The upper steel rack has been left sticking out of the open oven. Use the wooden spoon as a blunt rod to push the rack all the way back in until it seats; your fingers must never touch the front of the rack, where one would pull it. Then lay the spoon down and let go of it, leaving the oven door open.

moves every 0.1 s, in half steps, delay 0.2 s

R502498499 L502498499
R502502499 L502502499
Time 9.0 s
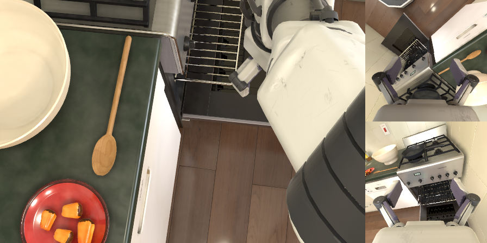C575 R594682426402518512516523596096e655593424 L518672314500600500420500440096e524565256

R502508499e498512499 L502508499e500508508
R502520499e498524499 L502518499e500520506
R502530499e500534500 L502530499e503532505
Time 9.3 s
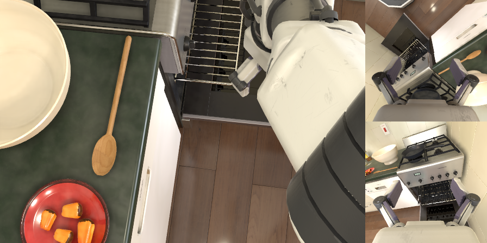C575 R594682426402518512516523596096e655594424 L518672314500600500420500440096e524565256

R502540499e500544500 L502540499e500540506
R502550501e498552501 L502550499e497548510
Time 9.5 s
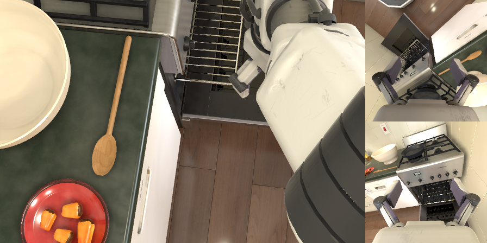C575 R594684426402518512516523596096e655595424 L518674314500600500420500440096e524567256

R502558501e495560503 L502556499e493550511
R502556499e495558503 L502556499e495550511
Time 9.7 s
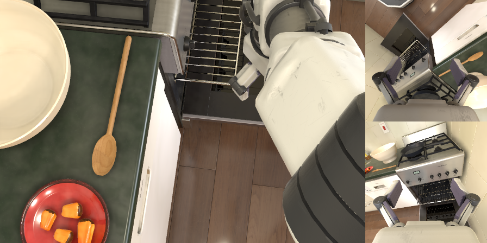C575 R594688426402518512516523596096e655599424 L518678314500600500420500440096e524571256

R502552499e496556501 L502552499e496550509
R502544499e498548499 L503544497e500546506
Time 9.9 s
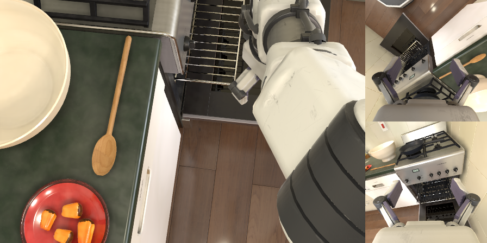C575 R594695426402519512516523596096e654608424 L518685314500600500420500440096e523578256

R504542499e500546500 L505542497e500544506
R504542499e498546499 L505544497e500544508
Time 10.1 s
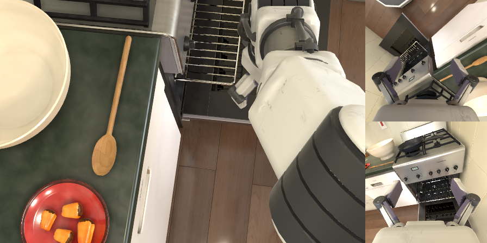C575 R594700426402518512516523596096e654613424 L518690314500600500420500440096e523583256

R502544499e498546499 L502544499e500544508
R502546499e496548499 L502544499e500544506
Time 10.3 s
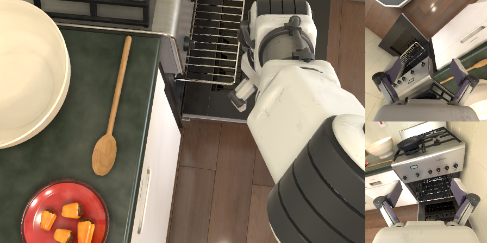C575 R594703426402518512516523596096e654615424 L518694314500600500420500440096e523585256

R502542499e498546499 L501542498e500542506
R502540499e500544500 L502540499e500542506
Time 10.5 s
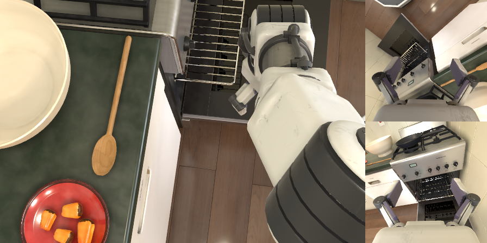C575 R594709426402518512516523596096e654622424 L518699314500600500420500440096e523592256

R502542499e498546499 L502542499e500542506
R502546499e498548499 L502544499e500544508
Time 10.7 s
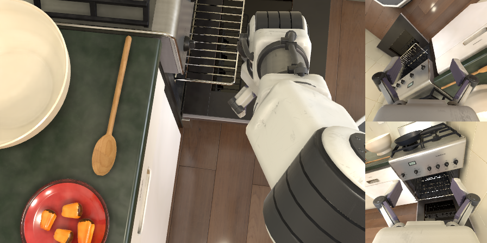C575 R594712426402519512516523596096e654624424 L518703314500600500420500440096e523594256

R502546501e498550501 L502546499e500546508
R502544501e498548499 L502544499e500544506
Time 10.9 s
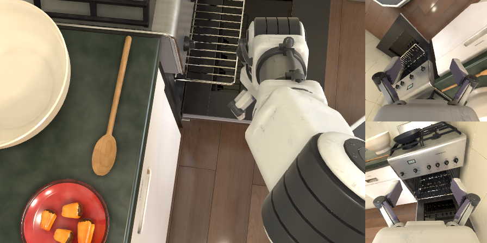C575 R594717426402518512516523596096e654631424 L518708314500600500420500440096e523601256

R502542499e500544500 L502542499e500542506
R502542499e498546499 L502542499e500542506
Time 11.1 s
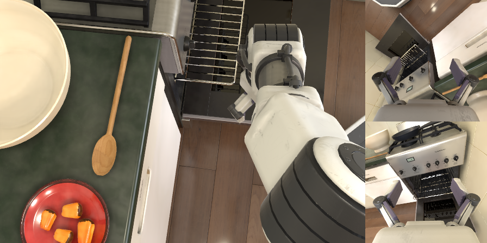C575 R594722426402518512516523596096e654635424 L518713314500600500420500440096e523605257

R502542499e498546499 L502542499e500544506
R502542499e500546500 L502542499e500544506
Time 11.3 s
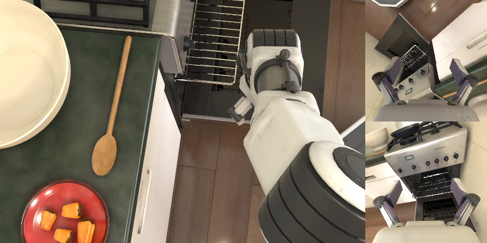C575 R594725426402518512516523596096e654637424 L518716314500600500420500440096e523608256

R502542499e500546500 L502542499e500544506
R502540499e500544500 L502540499e503542505
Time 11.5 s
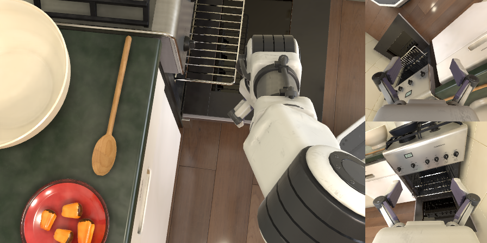C575 R594730426402518512516523596096e654642424 L518720314500600500420500440096e523612257

R502534501e503538497 L502534499e506540502
R502522501e503526497 L502522499e506528502
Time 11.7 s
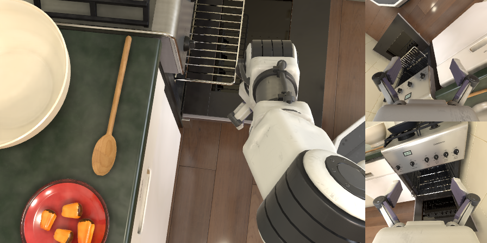C575 R594734426402518512516523596096e654646424 L518725314500600500420500440096e523616256

R502510499 L502510499e503516503
R502502499
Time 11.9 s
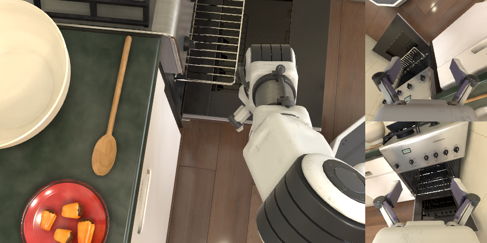C575 R594738426402518512516523596096e655650424 L518728314500600500420500440096e524620256

L502500499
hold
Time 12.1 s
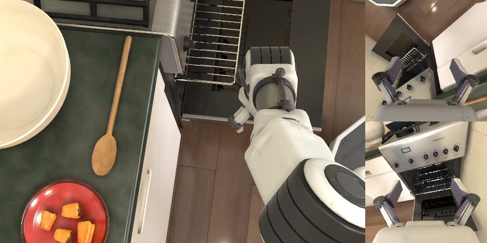C575 R594739426402518512516523596096e655651423 L518730314500600500420500440096e524623256

hold
hold
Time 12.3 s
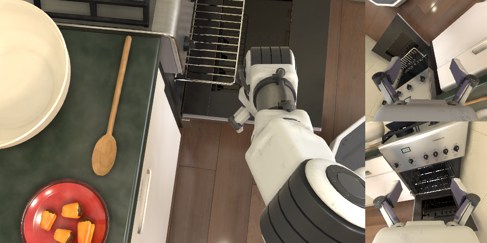C575 R594739426402518512516523596096e655651423 L518730314500600500420500440096e524622256

L495500495493502502496
L488498491485504502488
L478496488472506503500
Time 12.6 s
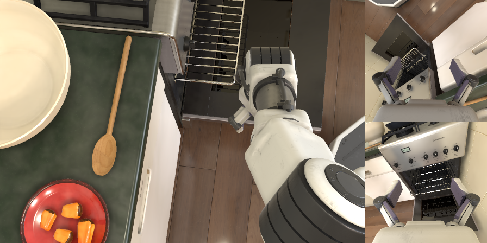C575 R594739426402518512516523596096e655651424 L518730314500600500420500440096e524623256

L473496487464506503490
L470494490460510504500
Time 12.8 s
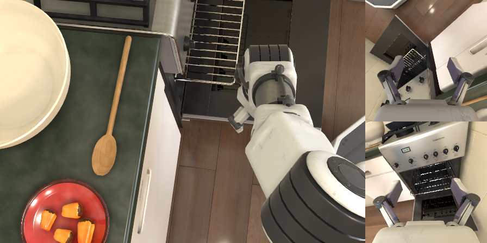C575 R594739426402519512516523596096e655651424 L517730313499600493419496442084e526620262

L467492493460512502485
L466488497461514500500
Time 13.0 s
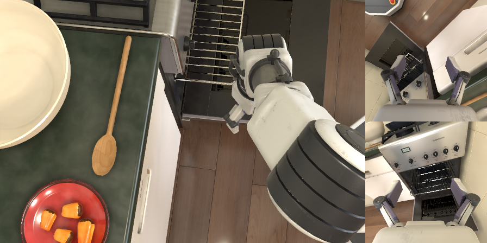C575 R594739426402519512516523596096e655651423 L513730312498598481418487444073e528618273

L460488502461516498479
L454486509462518496500
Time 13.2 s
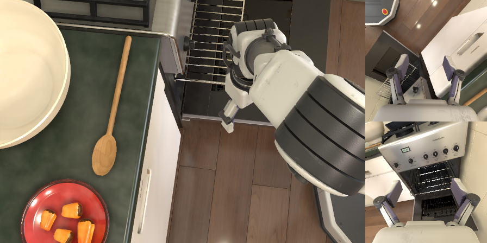C575 R594739426402519512516523596096e655651423 L511729311497596471416481449063e529617278

L445484512462520494484
L432482515465522493500
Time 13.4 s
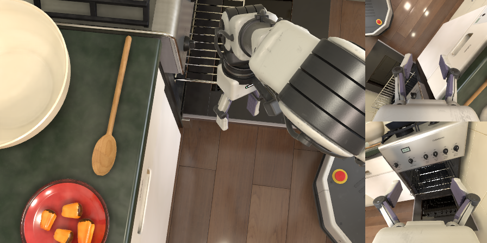C575 R594739426402519512516523596096e655651423 L507728312496591458413476456048e530618287

L420478514467526491500
L404476512472528489500
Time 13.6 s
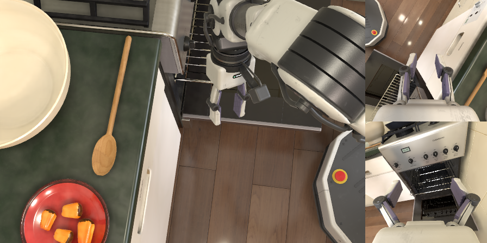C575 R594739426402519512516523596096e655651423 L500726314494583445409472468032e530623299

L392472511477530486500
L385472513479532484500
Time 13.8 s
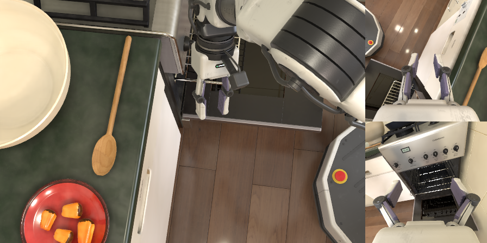C575 R594739426402519512516523596096e655651424 L492724315492577437406473479032e527627304

L386470518482534483500
L395474522482534483500
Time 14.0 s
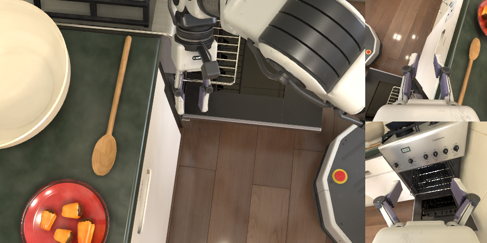C575 R595739426402519512516523596096e655651424 L483722316491574433404477487032e525630305

L406474521483532485500
L428480514484526490500
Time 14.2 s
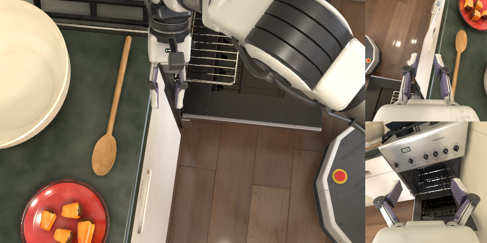C575 R594739426402519512516523596096e655651424 L472719318488570430402483499032e522635308

L447484507487518495500
L473490501492510500500
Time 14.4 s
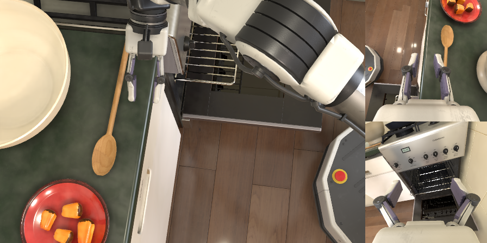C575 R594739426402519512516523596096e655651424 L462717321485567427401489510032e520641312

L490494497
hold
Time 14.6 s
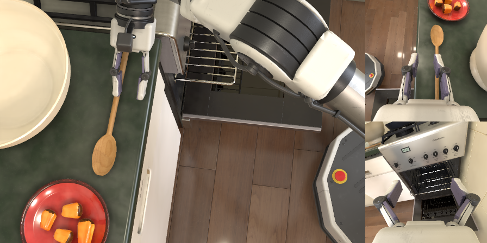C575 R594739426402519512516523596096e655651424 L456715322482564425402494518032e518646315

hold
hold
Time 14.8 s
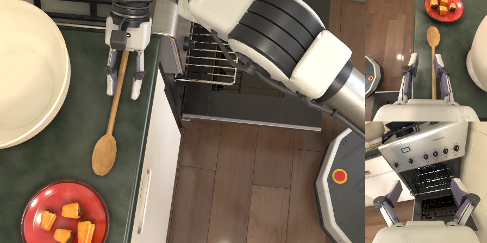C575 R594739426402519512516523596096e655651424 L455715322481563425402493519032e519646314

hold
hold
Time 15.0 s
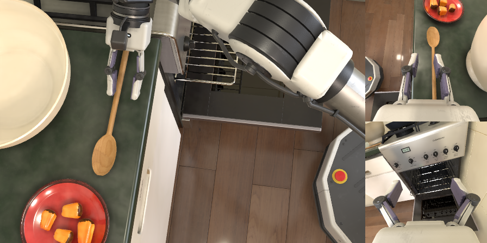C575 R594739426402518512516523596096e655651424 L455715322481563425402493519032e519646314

hold
L503496497
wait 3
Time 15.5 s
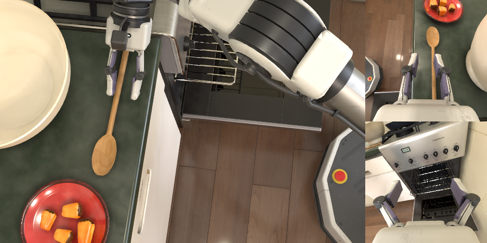C575 R594739426402518512516523596096e655651424 L455715322481563425402493519032e519646314

L489512501
L474530504
L464550503
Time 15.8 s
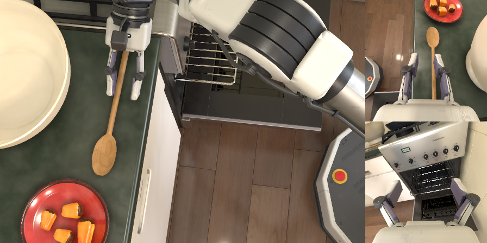C575 R594739426402518512516523596096e655651424 L455715322481563425402492519032e519646314

L464562503500502500500
L477560502
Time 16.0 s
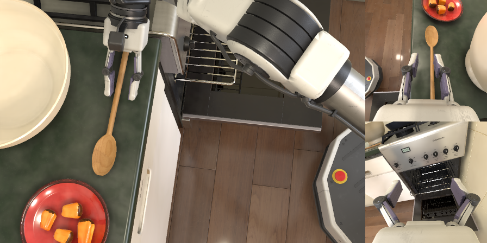C575 R595739426402518512516523596096e655651424 L453717322481563425402493519032e517649316

L492552500
L500538500
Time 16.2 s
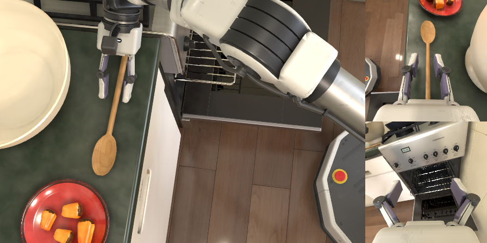C575 R594739426402519512516523596096e655651424 L449723323481563425402493519032e515656317

L502528499
L502516499
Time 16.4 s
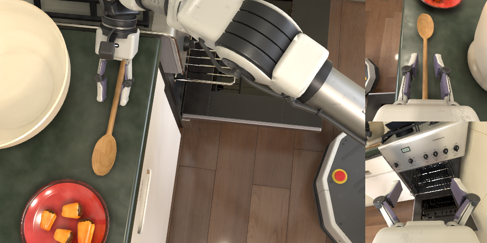C575 R594739426402519512516523596096e655651424 L447729323481563425402493519032e514661319

L502506499
hold
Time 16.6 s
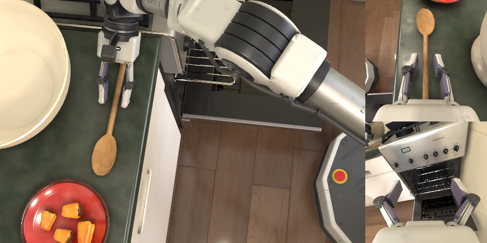C575 R594739426402519512516523596096e655651424 L447732323480563425402493519032e514663319

hold
L502498499500500500468
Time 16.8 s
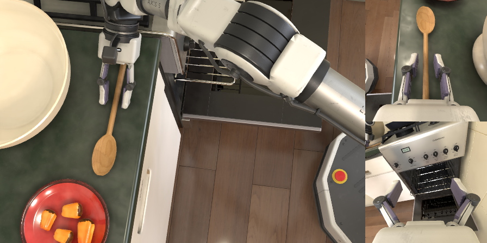C575 R594739426402518512516523596096e655651424 L447733323480563425402493520032e514663319

hold
hold
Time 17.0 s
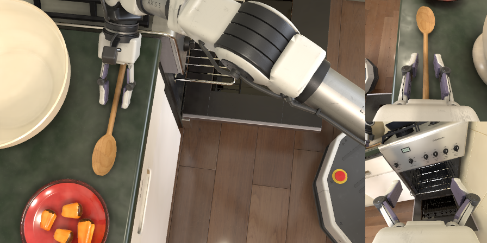C575 R594739426402518512516523596096e655651424 L447733323480563425402493520031e514663319

hold
hold
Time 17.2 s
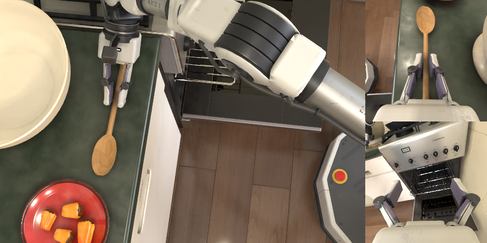C575 R594739426402519512516523596096e655651424 L447733323480563425402493520011e514663319

hold
hold
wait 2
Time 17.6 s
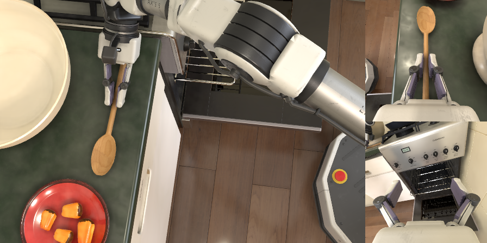C575 R594739426402519512516523596096e655651424 L447733323480563425402493520010e514663319

hold
L505478497
L509460496
L526444494
L545442493
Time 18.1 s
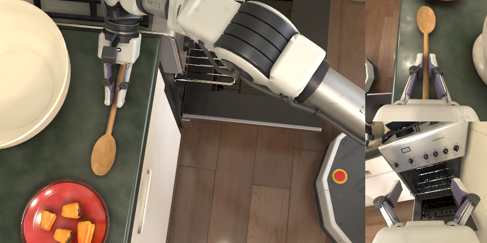C575 R594739426402519512516523596096e655651424 L447732323480563425402493520010e514663319

L549450494
L541464494
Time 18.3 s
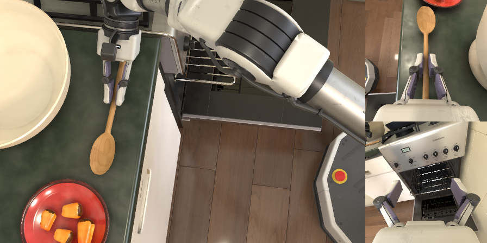C575 R594739426402519512516523596096e655651424 L449727323480563425402493520010e515658318

L524480496
hold
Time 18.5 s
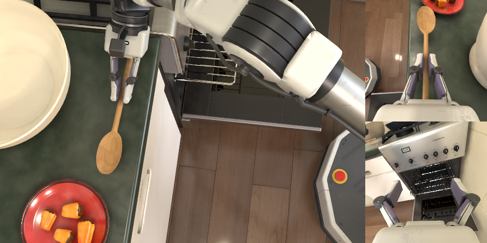C575 R595739426402518512516523596096e655651424 L455721322480563425402492520010e518648315

hold
hold
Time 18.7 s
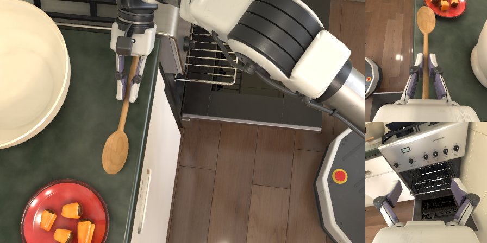C575 R595739426402518512516523596096e655651424 L456720322480563425402493520010e518647315

hold
L522494495501506502500
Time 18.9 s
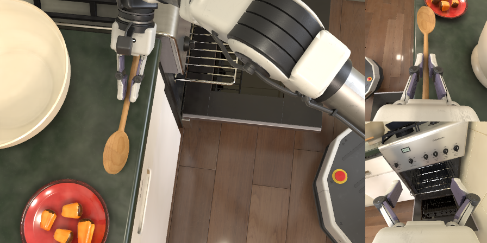C575 R594739426402519512516523596096e655651424 L456720322480563425402493520010e518647315

L545492495503512505500
L576490493504520509500
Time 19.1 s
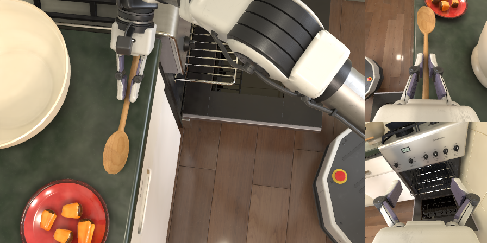C575 R594739426402519512516523596096e655651424 L456720322480563425402493520010e518647315

L595492494507526514500
L599500495509528519500
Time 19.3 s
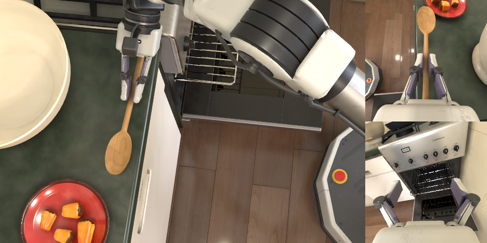C575 R594739426402519512516523596096e655651424 L461719321475563427404490525010e523638313

L594510498511528521500
L587522500512528524500
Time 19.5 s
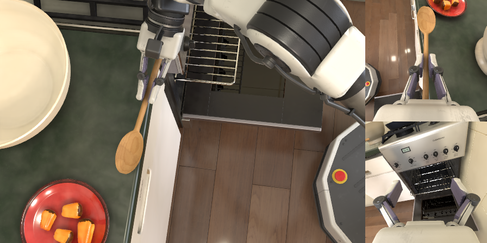C575 R594739426402518512516523596096e655651424 L471719321463563431408484534010e529630312

L583530499512528524500
L582542497515530522500
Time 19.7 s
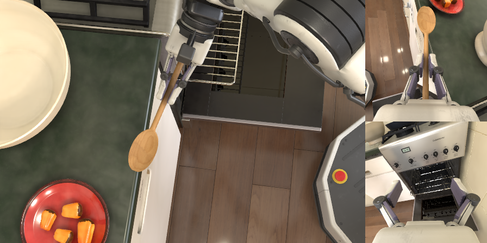C575 R595739426402518512516523596096e655651424 L480720321452562438413475543010e536625313

L582554497513530520500
L580568496514534518500
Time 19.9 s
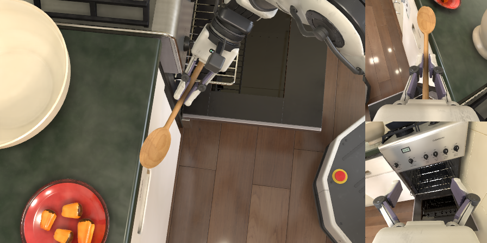C575 R594739426402518512516523596096e655651424 L487724321441559446420466550010e543623318

L577580497511536513500
L570588502510536509500
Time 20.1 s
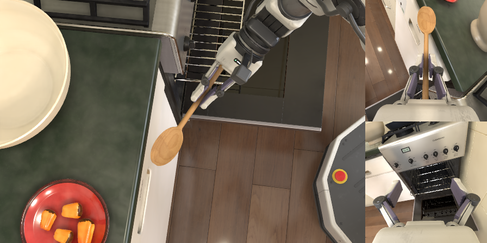C575 R595739426402518512516523596096e655651424 L495729320431557455429458556010e550625326

L561592510509538504500
L555594521512540501500
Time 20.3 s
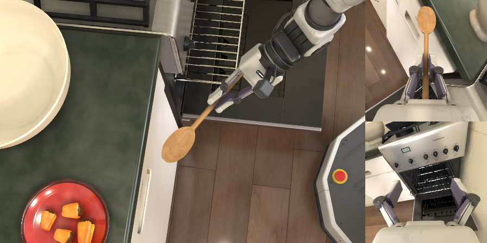C575 R595739426402518512516523596096e655651424 L503737320423555466439453563010e556632336

L550594532513540497500
L545592541516538496500
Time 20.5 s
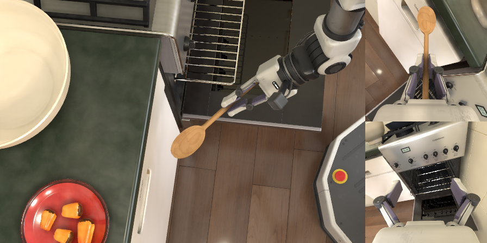C575 R595739426402519512516523596096e655651424 L508746321419554478448450569010e559642345

L543590549518538494500
L546590553520538493500
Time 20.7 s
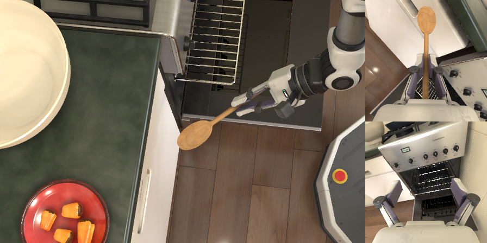C575 R595739426402519512516523596096e655651424 L513755325417555491457447573010e561652352

L549592558523536490500
L550592561525534490500
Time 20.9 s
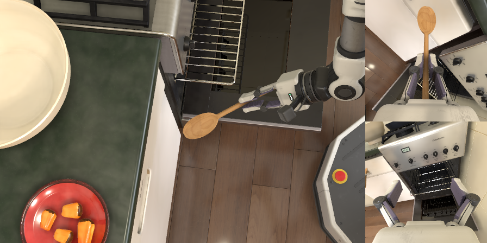C575 R595739426402519512516523596096e655651424 L517764329418557504465444575010e562662356

L552592563528532489500
L554590562528530489500
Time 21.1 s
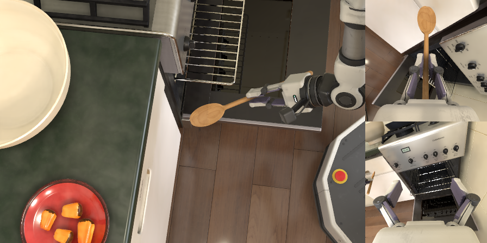C575 R595739426402519512516523596096e655651424 L521770334420558514470440575010e562667357

L556590562530528489500
L554590562531524494500
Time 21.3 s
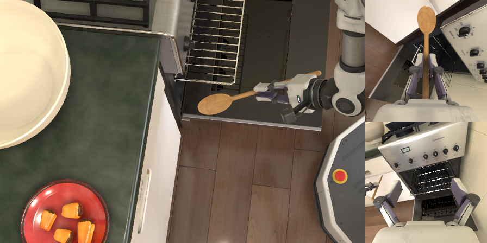C575 R595739426402518512516523596096e655651424 L527782341425559531477434571010e562682359

L554592562531522494500
L553592559530520495500
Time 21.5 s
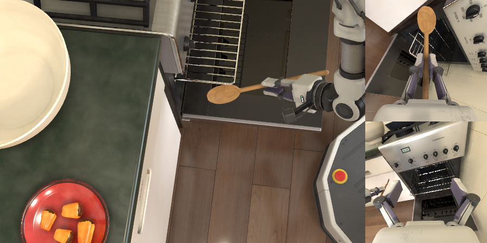C575 R595739426402518512516523596096e655651424 L531788346429559539479429568010e562687360

L551592559530518497500
L547594556529514499500
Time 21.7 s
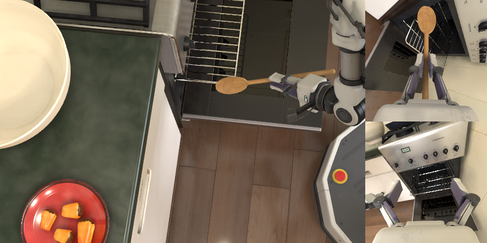C575 R595739426402518512516523596096e655651424 L537797352433555550482423562010e562698359

L544596553527510501500
L543598550524506502500
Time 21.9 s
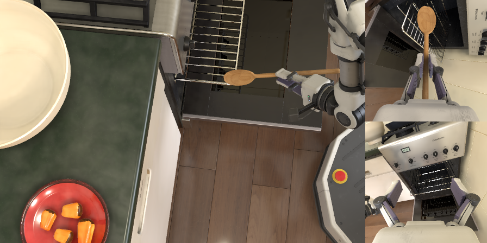C575 R595739426402518512516523596096e655651424 L542806357437551559485418555010e563709358

L541598550522502504500
L535594546519498505500
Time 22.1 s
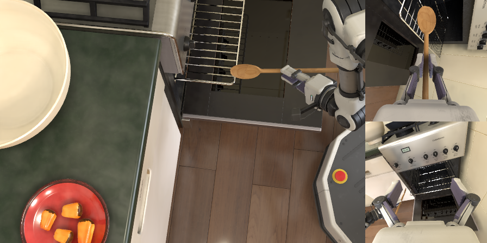C575 R595739426402518512516523596096e655651424 L546816363439545565487413548010e564720355

L532590544515496506500
L526572534512496503500
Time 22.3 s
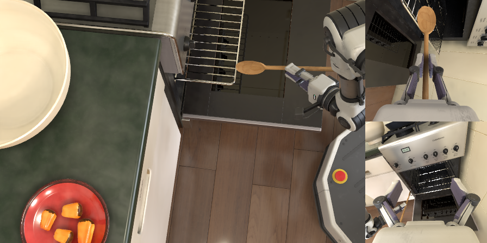C575 R595739426402518512516523596096e655651424 L550826368439539569488410541010e566730351

L519548522508496502500
L508524510
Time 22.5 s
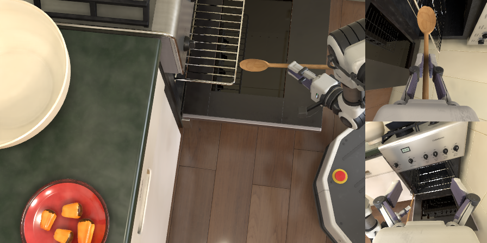C575 R595739426402518512516523596096e655651424 L553835373437534570490407536010e570741346

L501508502
hold
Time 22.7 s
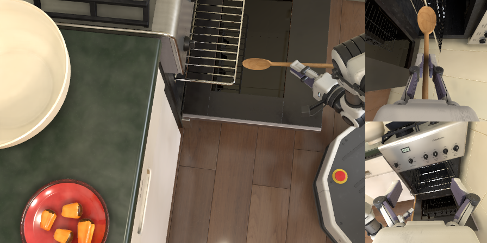C575 R595739426402518512516523596096e655651424 L556840375436531570490406533010e573747342

hold
hold
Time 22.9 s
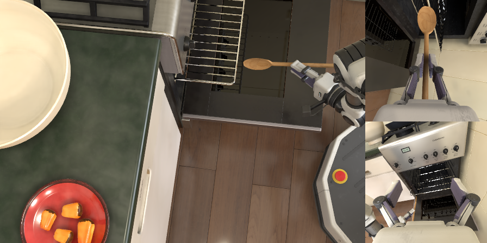C575 R595739426402518512516523596096e655651424 L556841376435531570490406533010e574748341

hold
L498500499
L496500499
L496500499
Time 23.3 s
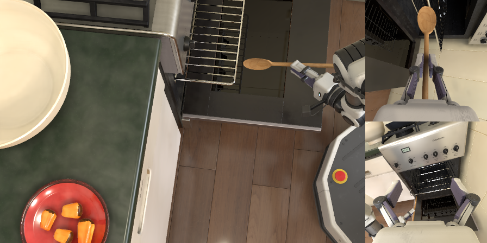C575 R595739426402518512516523596096e655651424 L556841376435531570490406533010e574748341

hold
hold
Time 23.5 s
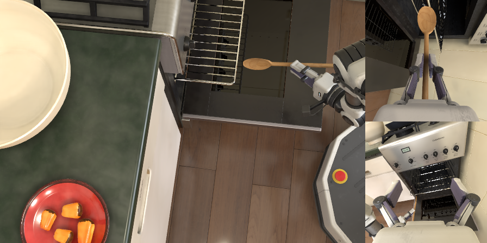C575 R595739426402518512516523596096e655651424 L556842376435531570490406533010e574748341

hold
L489498501
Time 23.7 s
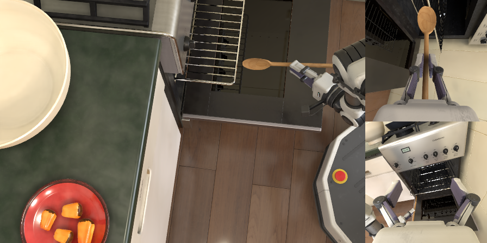C575 R595739426402518512516523596096e655651424 L555842376435531570490406533010e573748341

L477500502501500498500
L470498503
L473498501
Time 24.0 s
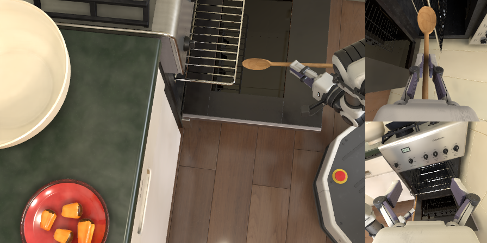C575 R595739426402518512516523596096e655651424 L554842376435531570490406533010e572748341

L470498503500498500500
L461498506
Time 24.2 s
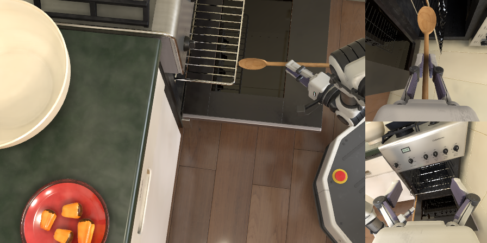C575 R595739426402518512516523596096e655651424 L552842376436532570489406532010e571748341

L449498512500494500500
L438498515500494500500
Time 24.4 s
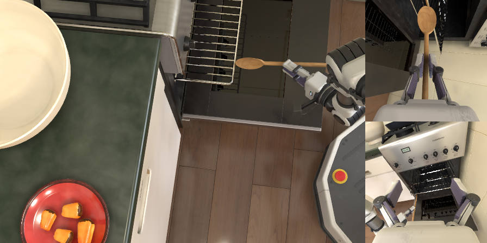C575 R595739426402518512516523596096e655651424 L549842377436532570489406533010e570747341

L429498517500492500500
L426498516500492500500
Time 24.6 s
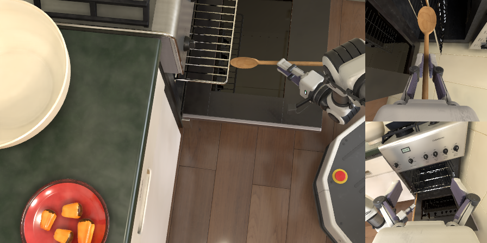C575 R595739426402518512516523596096e655651424 L544842378434532568488406532010e566747340

L425498518500492500500
L426498516499494502500
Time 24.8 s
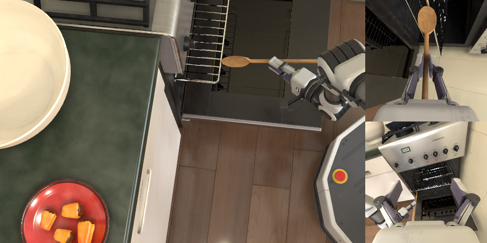C575 R595739426402518512516523596096e655651424 L538842380433532567488406532010e565747340

L428498516500494500500
L428496516500492500500
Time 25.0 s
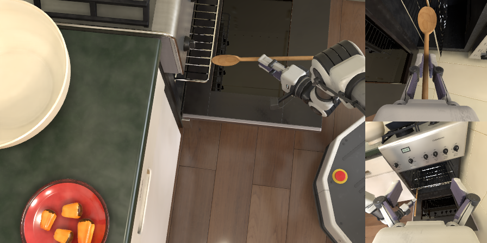C575 R595739426402518512516523596096e655651424 L531842382431532565487406532010e562746339

L427496518500492500500
L429498517499492502500
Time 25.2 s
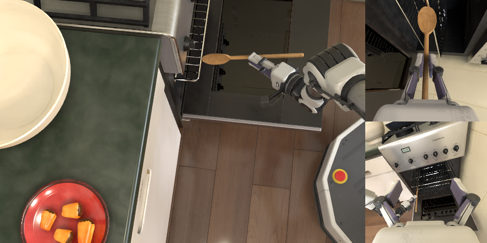C575 R595739426402518512516523596096e655651424 L524842384430532564486406532010e559747338

L434498514500494500500
L443496512500494500500
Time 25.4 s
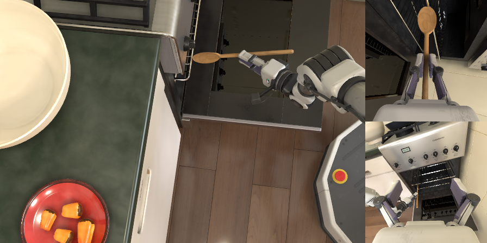C575 R595739426402518512516523596096e655651424 L517842386428532562485406531010e557747336

L452496508
L465498505
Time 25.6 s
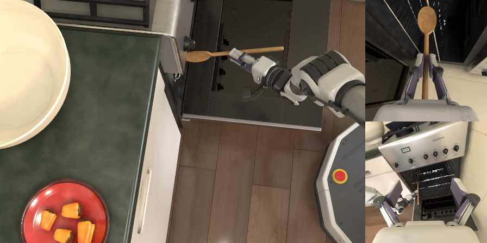C575 R595739426402518512516523596096e655651424 L510842387427532560485406531010e556749334

L475498502
L479496501
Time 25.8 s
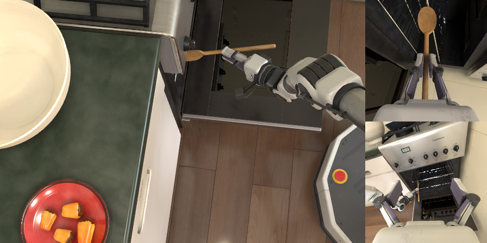C575 R595739426402518512516523596096e655651424 L505842389426532559484406531010e555750333

L482496499
hold
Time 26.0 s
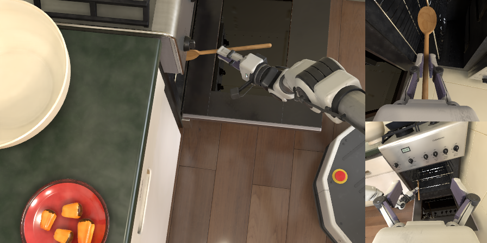C575 R595739426402518512516523596096e655651424 L503842389427532560484406531010e554751332

R499500498 L484496498
hold
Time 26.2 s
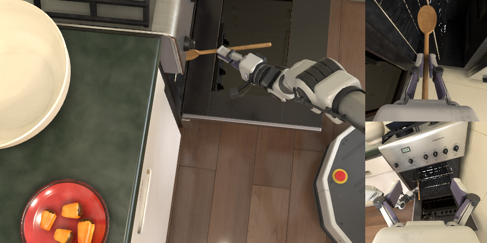C575 R595739426402518512516523596096e655651424 L503842390427533560484406531010e554751331

hold
L505492495
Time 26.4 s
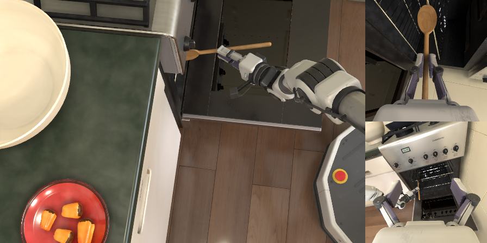C575 R595739426402518512516523596096e655651424 L503842390427533560484406531010e554751331

R499498498 L529488491
L568482487
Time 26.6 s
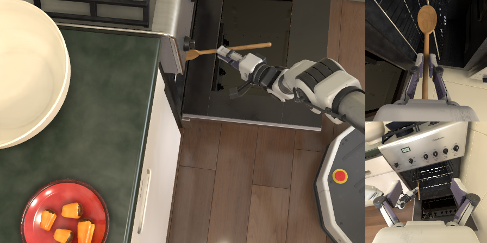C575 R595739426402518512516523596096e655651424 L503842389427533560484406531010e554750332

L593474477498498499500
R503496497 L594456458493496494500
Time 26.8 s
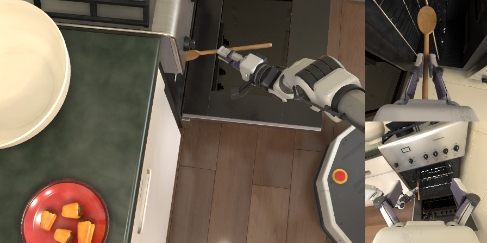C575 R594740426402519512516523596096e655651424 L506841388426532559484406531010e554747335

L576440439490496491500
R499498498 L553426425486494492500
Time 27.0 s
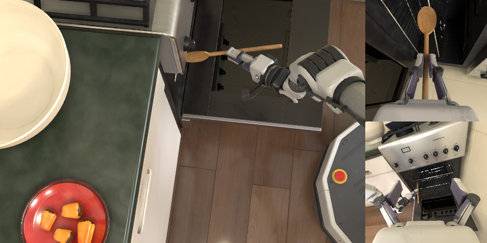C575 R595739426402518512516523596096e655651424 L515838386426534559483407532010e556740341

L535418420483494494500
L521410419482492497500
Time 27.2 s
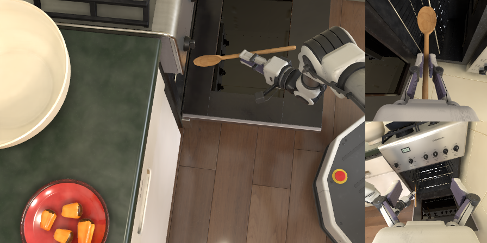C575 R595739426402518512516523596096e655651424 L521834381427538557480408535010e556735345

R501498498 L514406421484492500500
L510402422485492502500
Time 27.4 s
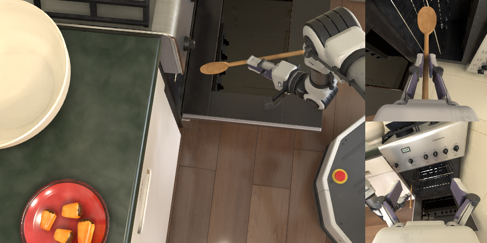C575 R595739426402518512516523596096e655651424 L525826373427543553477411539010e556725350

L505400425484494506500
L499398425483494508500
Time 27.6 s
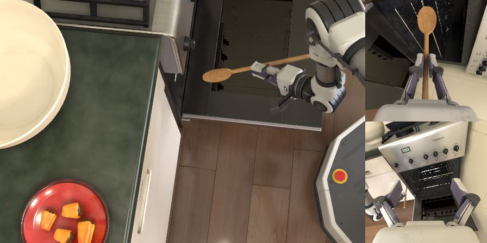C575 R595739426402518512516523596096e655651424 L526817366426547549475414544010e556716354

L495398431483492510500
L491396431482490514500
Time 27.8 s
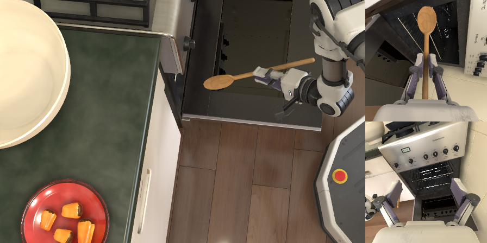C575 R595739426402518512516523596096e655651424 L527808358425548545475416548010e556707356

L487394432481490516500
L482394435481490518500
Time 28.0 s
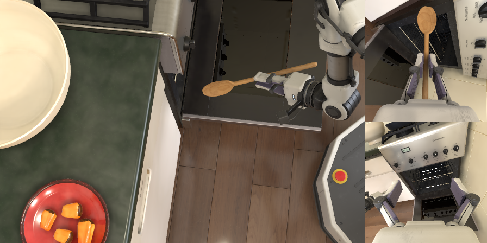C575 R594739426402518512516523596096e655651424 L526795350422549540476419554010e558695358

L476392440478488519500
L470390442477486523500
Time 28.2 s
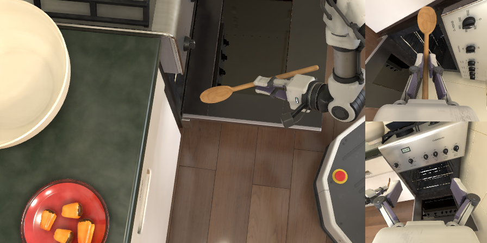C575 R595739426402518512516523596096e655651424 L525785344419547534479421558010e559688359

L465392443477482523500
L458394446477478523500
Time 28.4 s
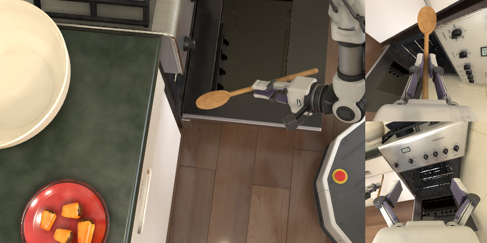C575 R595739426402518512516523596096e655651424 L522775338415545528481425563010e561680359

L454396449475474523500
L450404454475470518500
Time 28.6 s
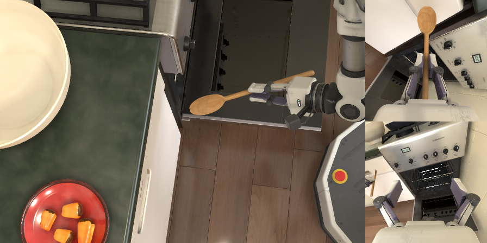C575 R595739426402518512516523596096e655651424 L520767334412541522483427566010e561676359

L447410457476466514500
L446418461480462507500
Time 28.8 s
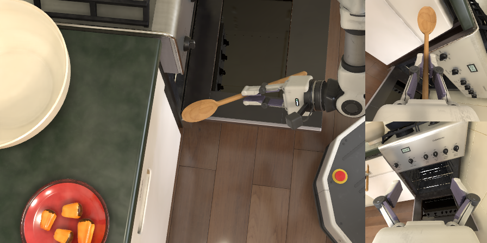C575 R595739426402518512516523596096e655651424 L515757330408536512482431570010e561667357

L448424464482462499500
L450430468487462488500
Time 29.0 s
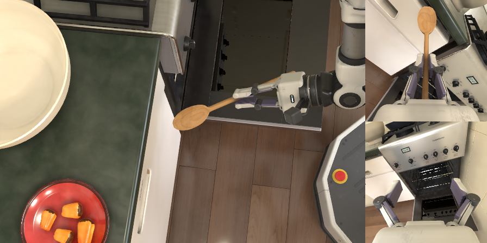C575 R595739426402518512516523596096e655651424 L508747325405532495476438574010e559653351

L451432473492464481500
L450436479496468476500
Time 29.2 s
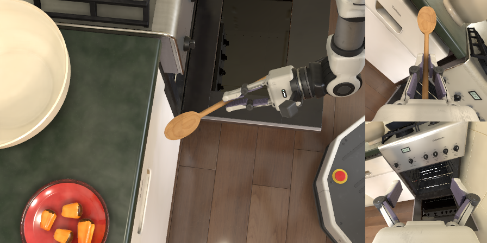C575 R595739426402518512516523596096e655651424 L505742322406531485468441574010e557648348

L449440482501472471500
L440442491504474468500
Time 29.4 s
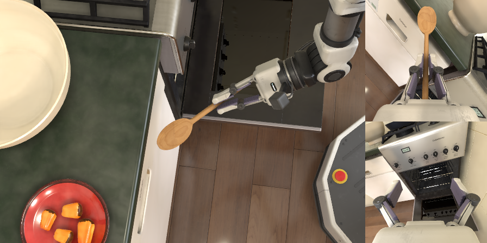C575 R595739426402518512516523596096e655651424 L500735320411536472456446571010e553637339

L431444494504476468500
L414448496500474469500
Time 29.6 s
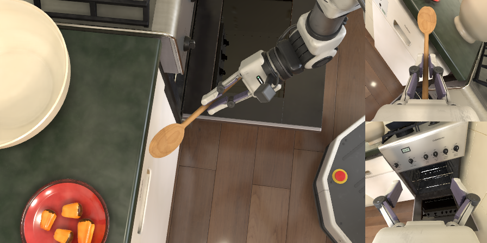C575 R595739426402518512516523596096e655651424 L495729318418545464444451566010e547627327

L402454497497472472500
L398468496492470477500
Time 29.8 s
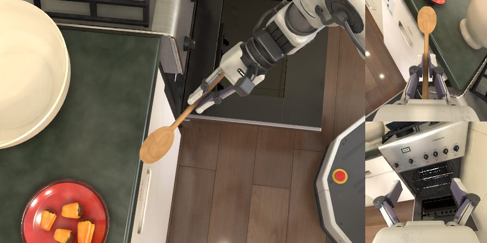C575 R595739426402518512516523596096e655651424 L488724318427554458433457560010e541621314

L403480493489468480500
L413492494486468484500
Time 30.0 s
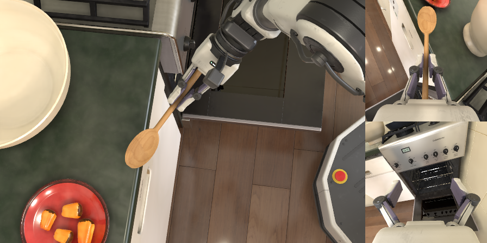C575 R595739426402518512516523596096e655651424 L478719318438562451423465553010e534621304

L420500498486468484500
L431512503486468484500
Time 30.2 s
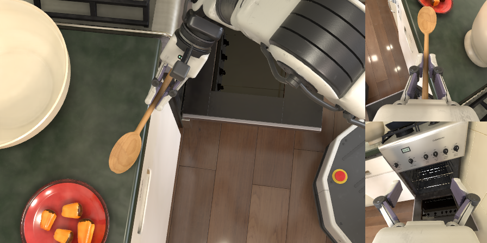C575 R594739426402518512516523596096e655651424 L468717317449564443415473545010e527626302

L442524508486470482500
L454540511489478487500
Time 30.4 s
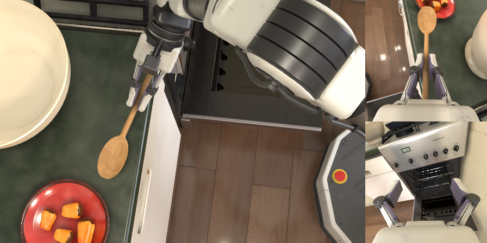C575 R594739426402519512516523596096e655651424 L460717317460565435409480536010e522633305

L462550511492486492500
L473550509
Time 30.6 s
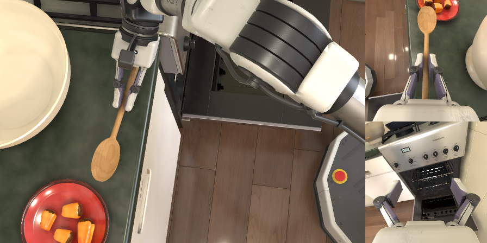C575 R594739426402519512516523596096e655651423 L452720318476564427403490524010e516648312

L484546506
L495536503
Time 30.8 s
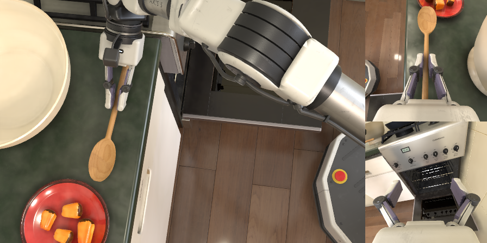C575 R594739426402519512516523596096e655651424 L448725319481563425402493519010e514657315

L500526500
L502512501500500500500
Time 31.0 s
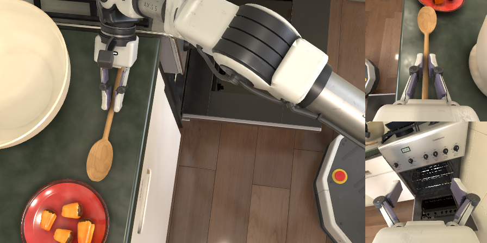C575 R594739426402519512516523596096e655651424 L447729320481563425402493519010e513659316

hold
hold
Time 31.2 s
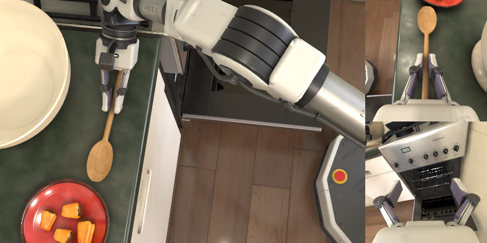C575 R594739426402519512516523596096e655651424 L446732320480563425402493520010e513661317

hold
hold
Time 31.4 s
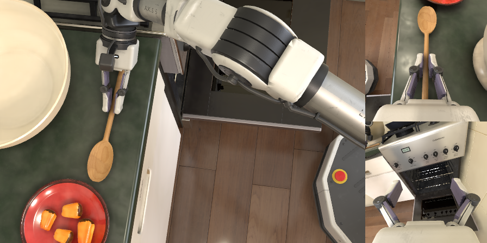C575 R594739426402518512516523596096e655651424 L446733320481563425402493520010e513662317

hold
L507496498
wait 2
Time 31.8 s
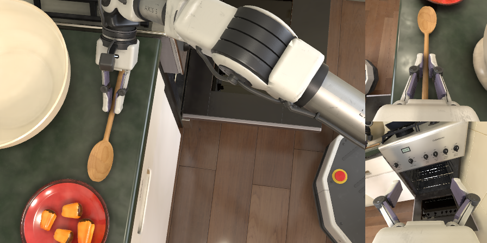C575 R594739426402518512516523596096e655651424 L446733320481563425402493520010e513662317

hold
hold
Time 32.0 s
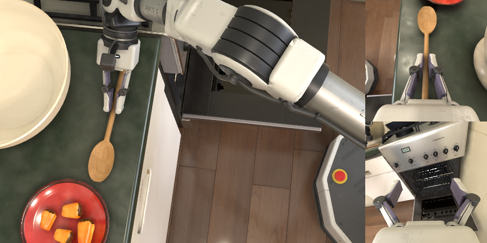C575 R594739426402518512516523596096e655651424 L447732320480563425402493520010e513661317

L504498499500500500522
hold
hold
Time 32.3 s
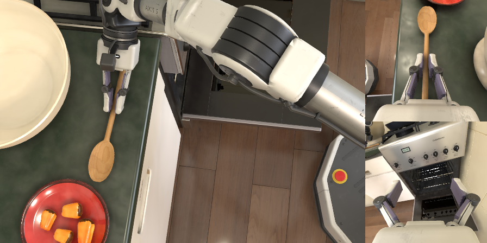C575 R594739426402519512516523596096e655651424 L447732320481563425402493520010e513661317

hold
L502496499
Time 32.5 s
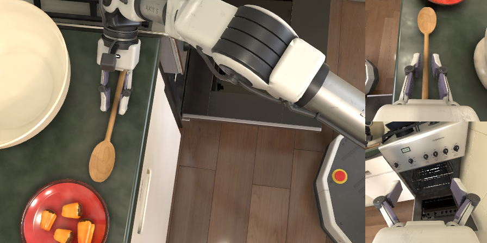C575 R594739426402518512516523596096e655651424 L447732320481563425402493520032e513661317

L502482499
L505466497499500502506
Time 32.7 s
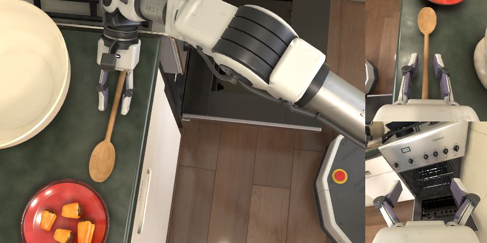C575 R594739426402518512516523596096e655651424 L447732320481563425402493520032e513661317

L512444495
L523432492500500500517
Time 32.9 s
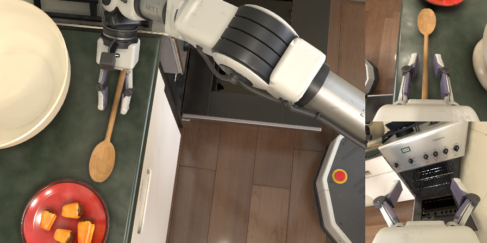C575 R594739426402519512516523596096e655651424 L447730320480563425402493520033e513659316

L541426486
L557428480500500500514
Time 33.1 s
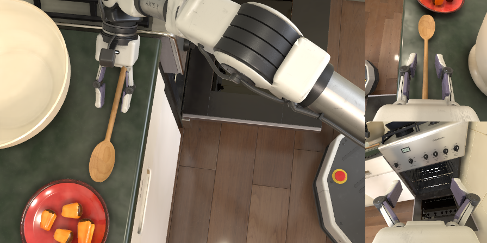C575 R594739426402518512516523596096e655651424 L449723319480563425402493520049e514654314

L566432476
L568438477500498500508
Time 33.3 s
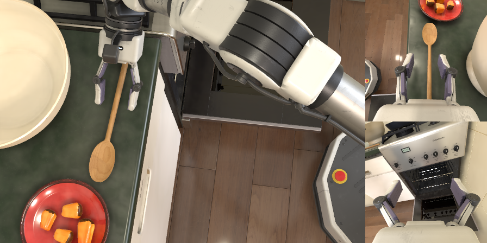C575 R594739426402518512516523596096e655651424 L452718318480563425402493520054e516650313

L555454481
L541466486
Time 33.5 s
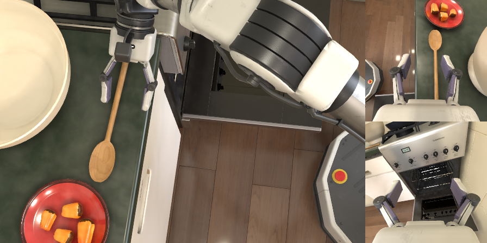C575 R594739426402518512516523596096e655651424 L458712316479563425402492521066e519641309

L523482492
hold
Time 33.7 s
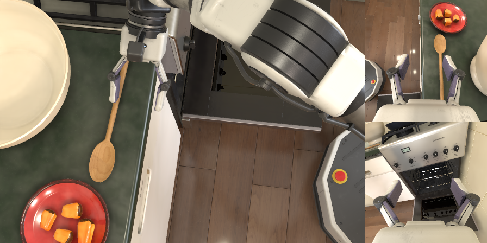C575 R595739426402518512516523596096e655651424 L463708314479563425402492520069e522634305

hold
hold
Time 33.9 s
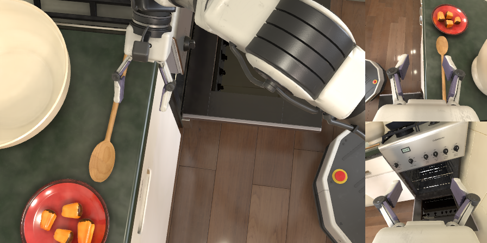C575 R594739426402518512516523596096e655651424 L465706313480563425402492520069e523632304

hold
hold
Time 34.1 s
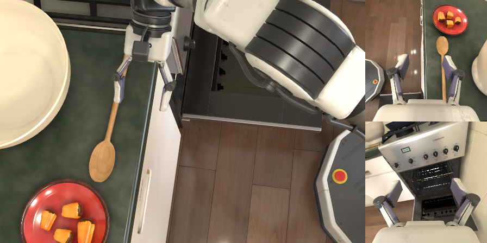C575 R594739426402519512516523596096e655651424 L465706313480563425402493520069e523632304

hold
hold
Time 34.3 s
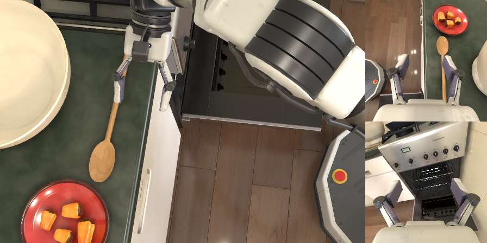C575 R594739426402519512516523596096e655651424 L465706313480563425402493520069e523632304

hold
hold
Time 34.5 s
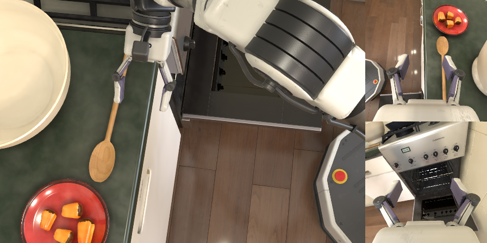C575 R594739426402518512516523596096e655651424 L465706313480563425402493520069e523632304

hold
hold
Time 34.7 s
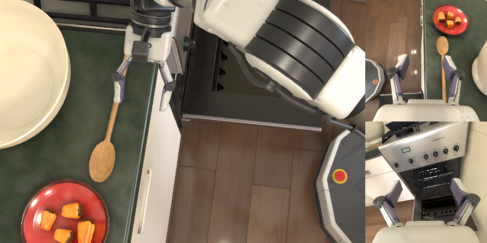C575 R594739426402518512516523596096e655651424 L465706313480563425402493519069e523632304

hold
hold
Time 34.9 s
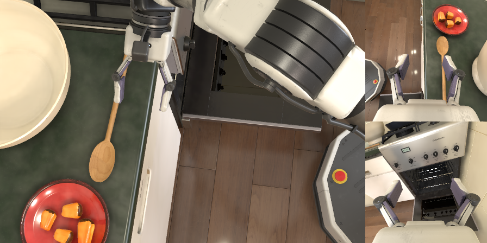C575 R594739426402518512516523596096e655651424 L465706313480563425402493519069e523632304

done
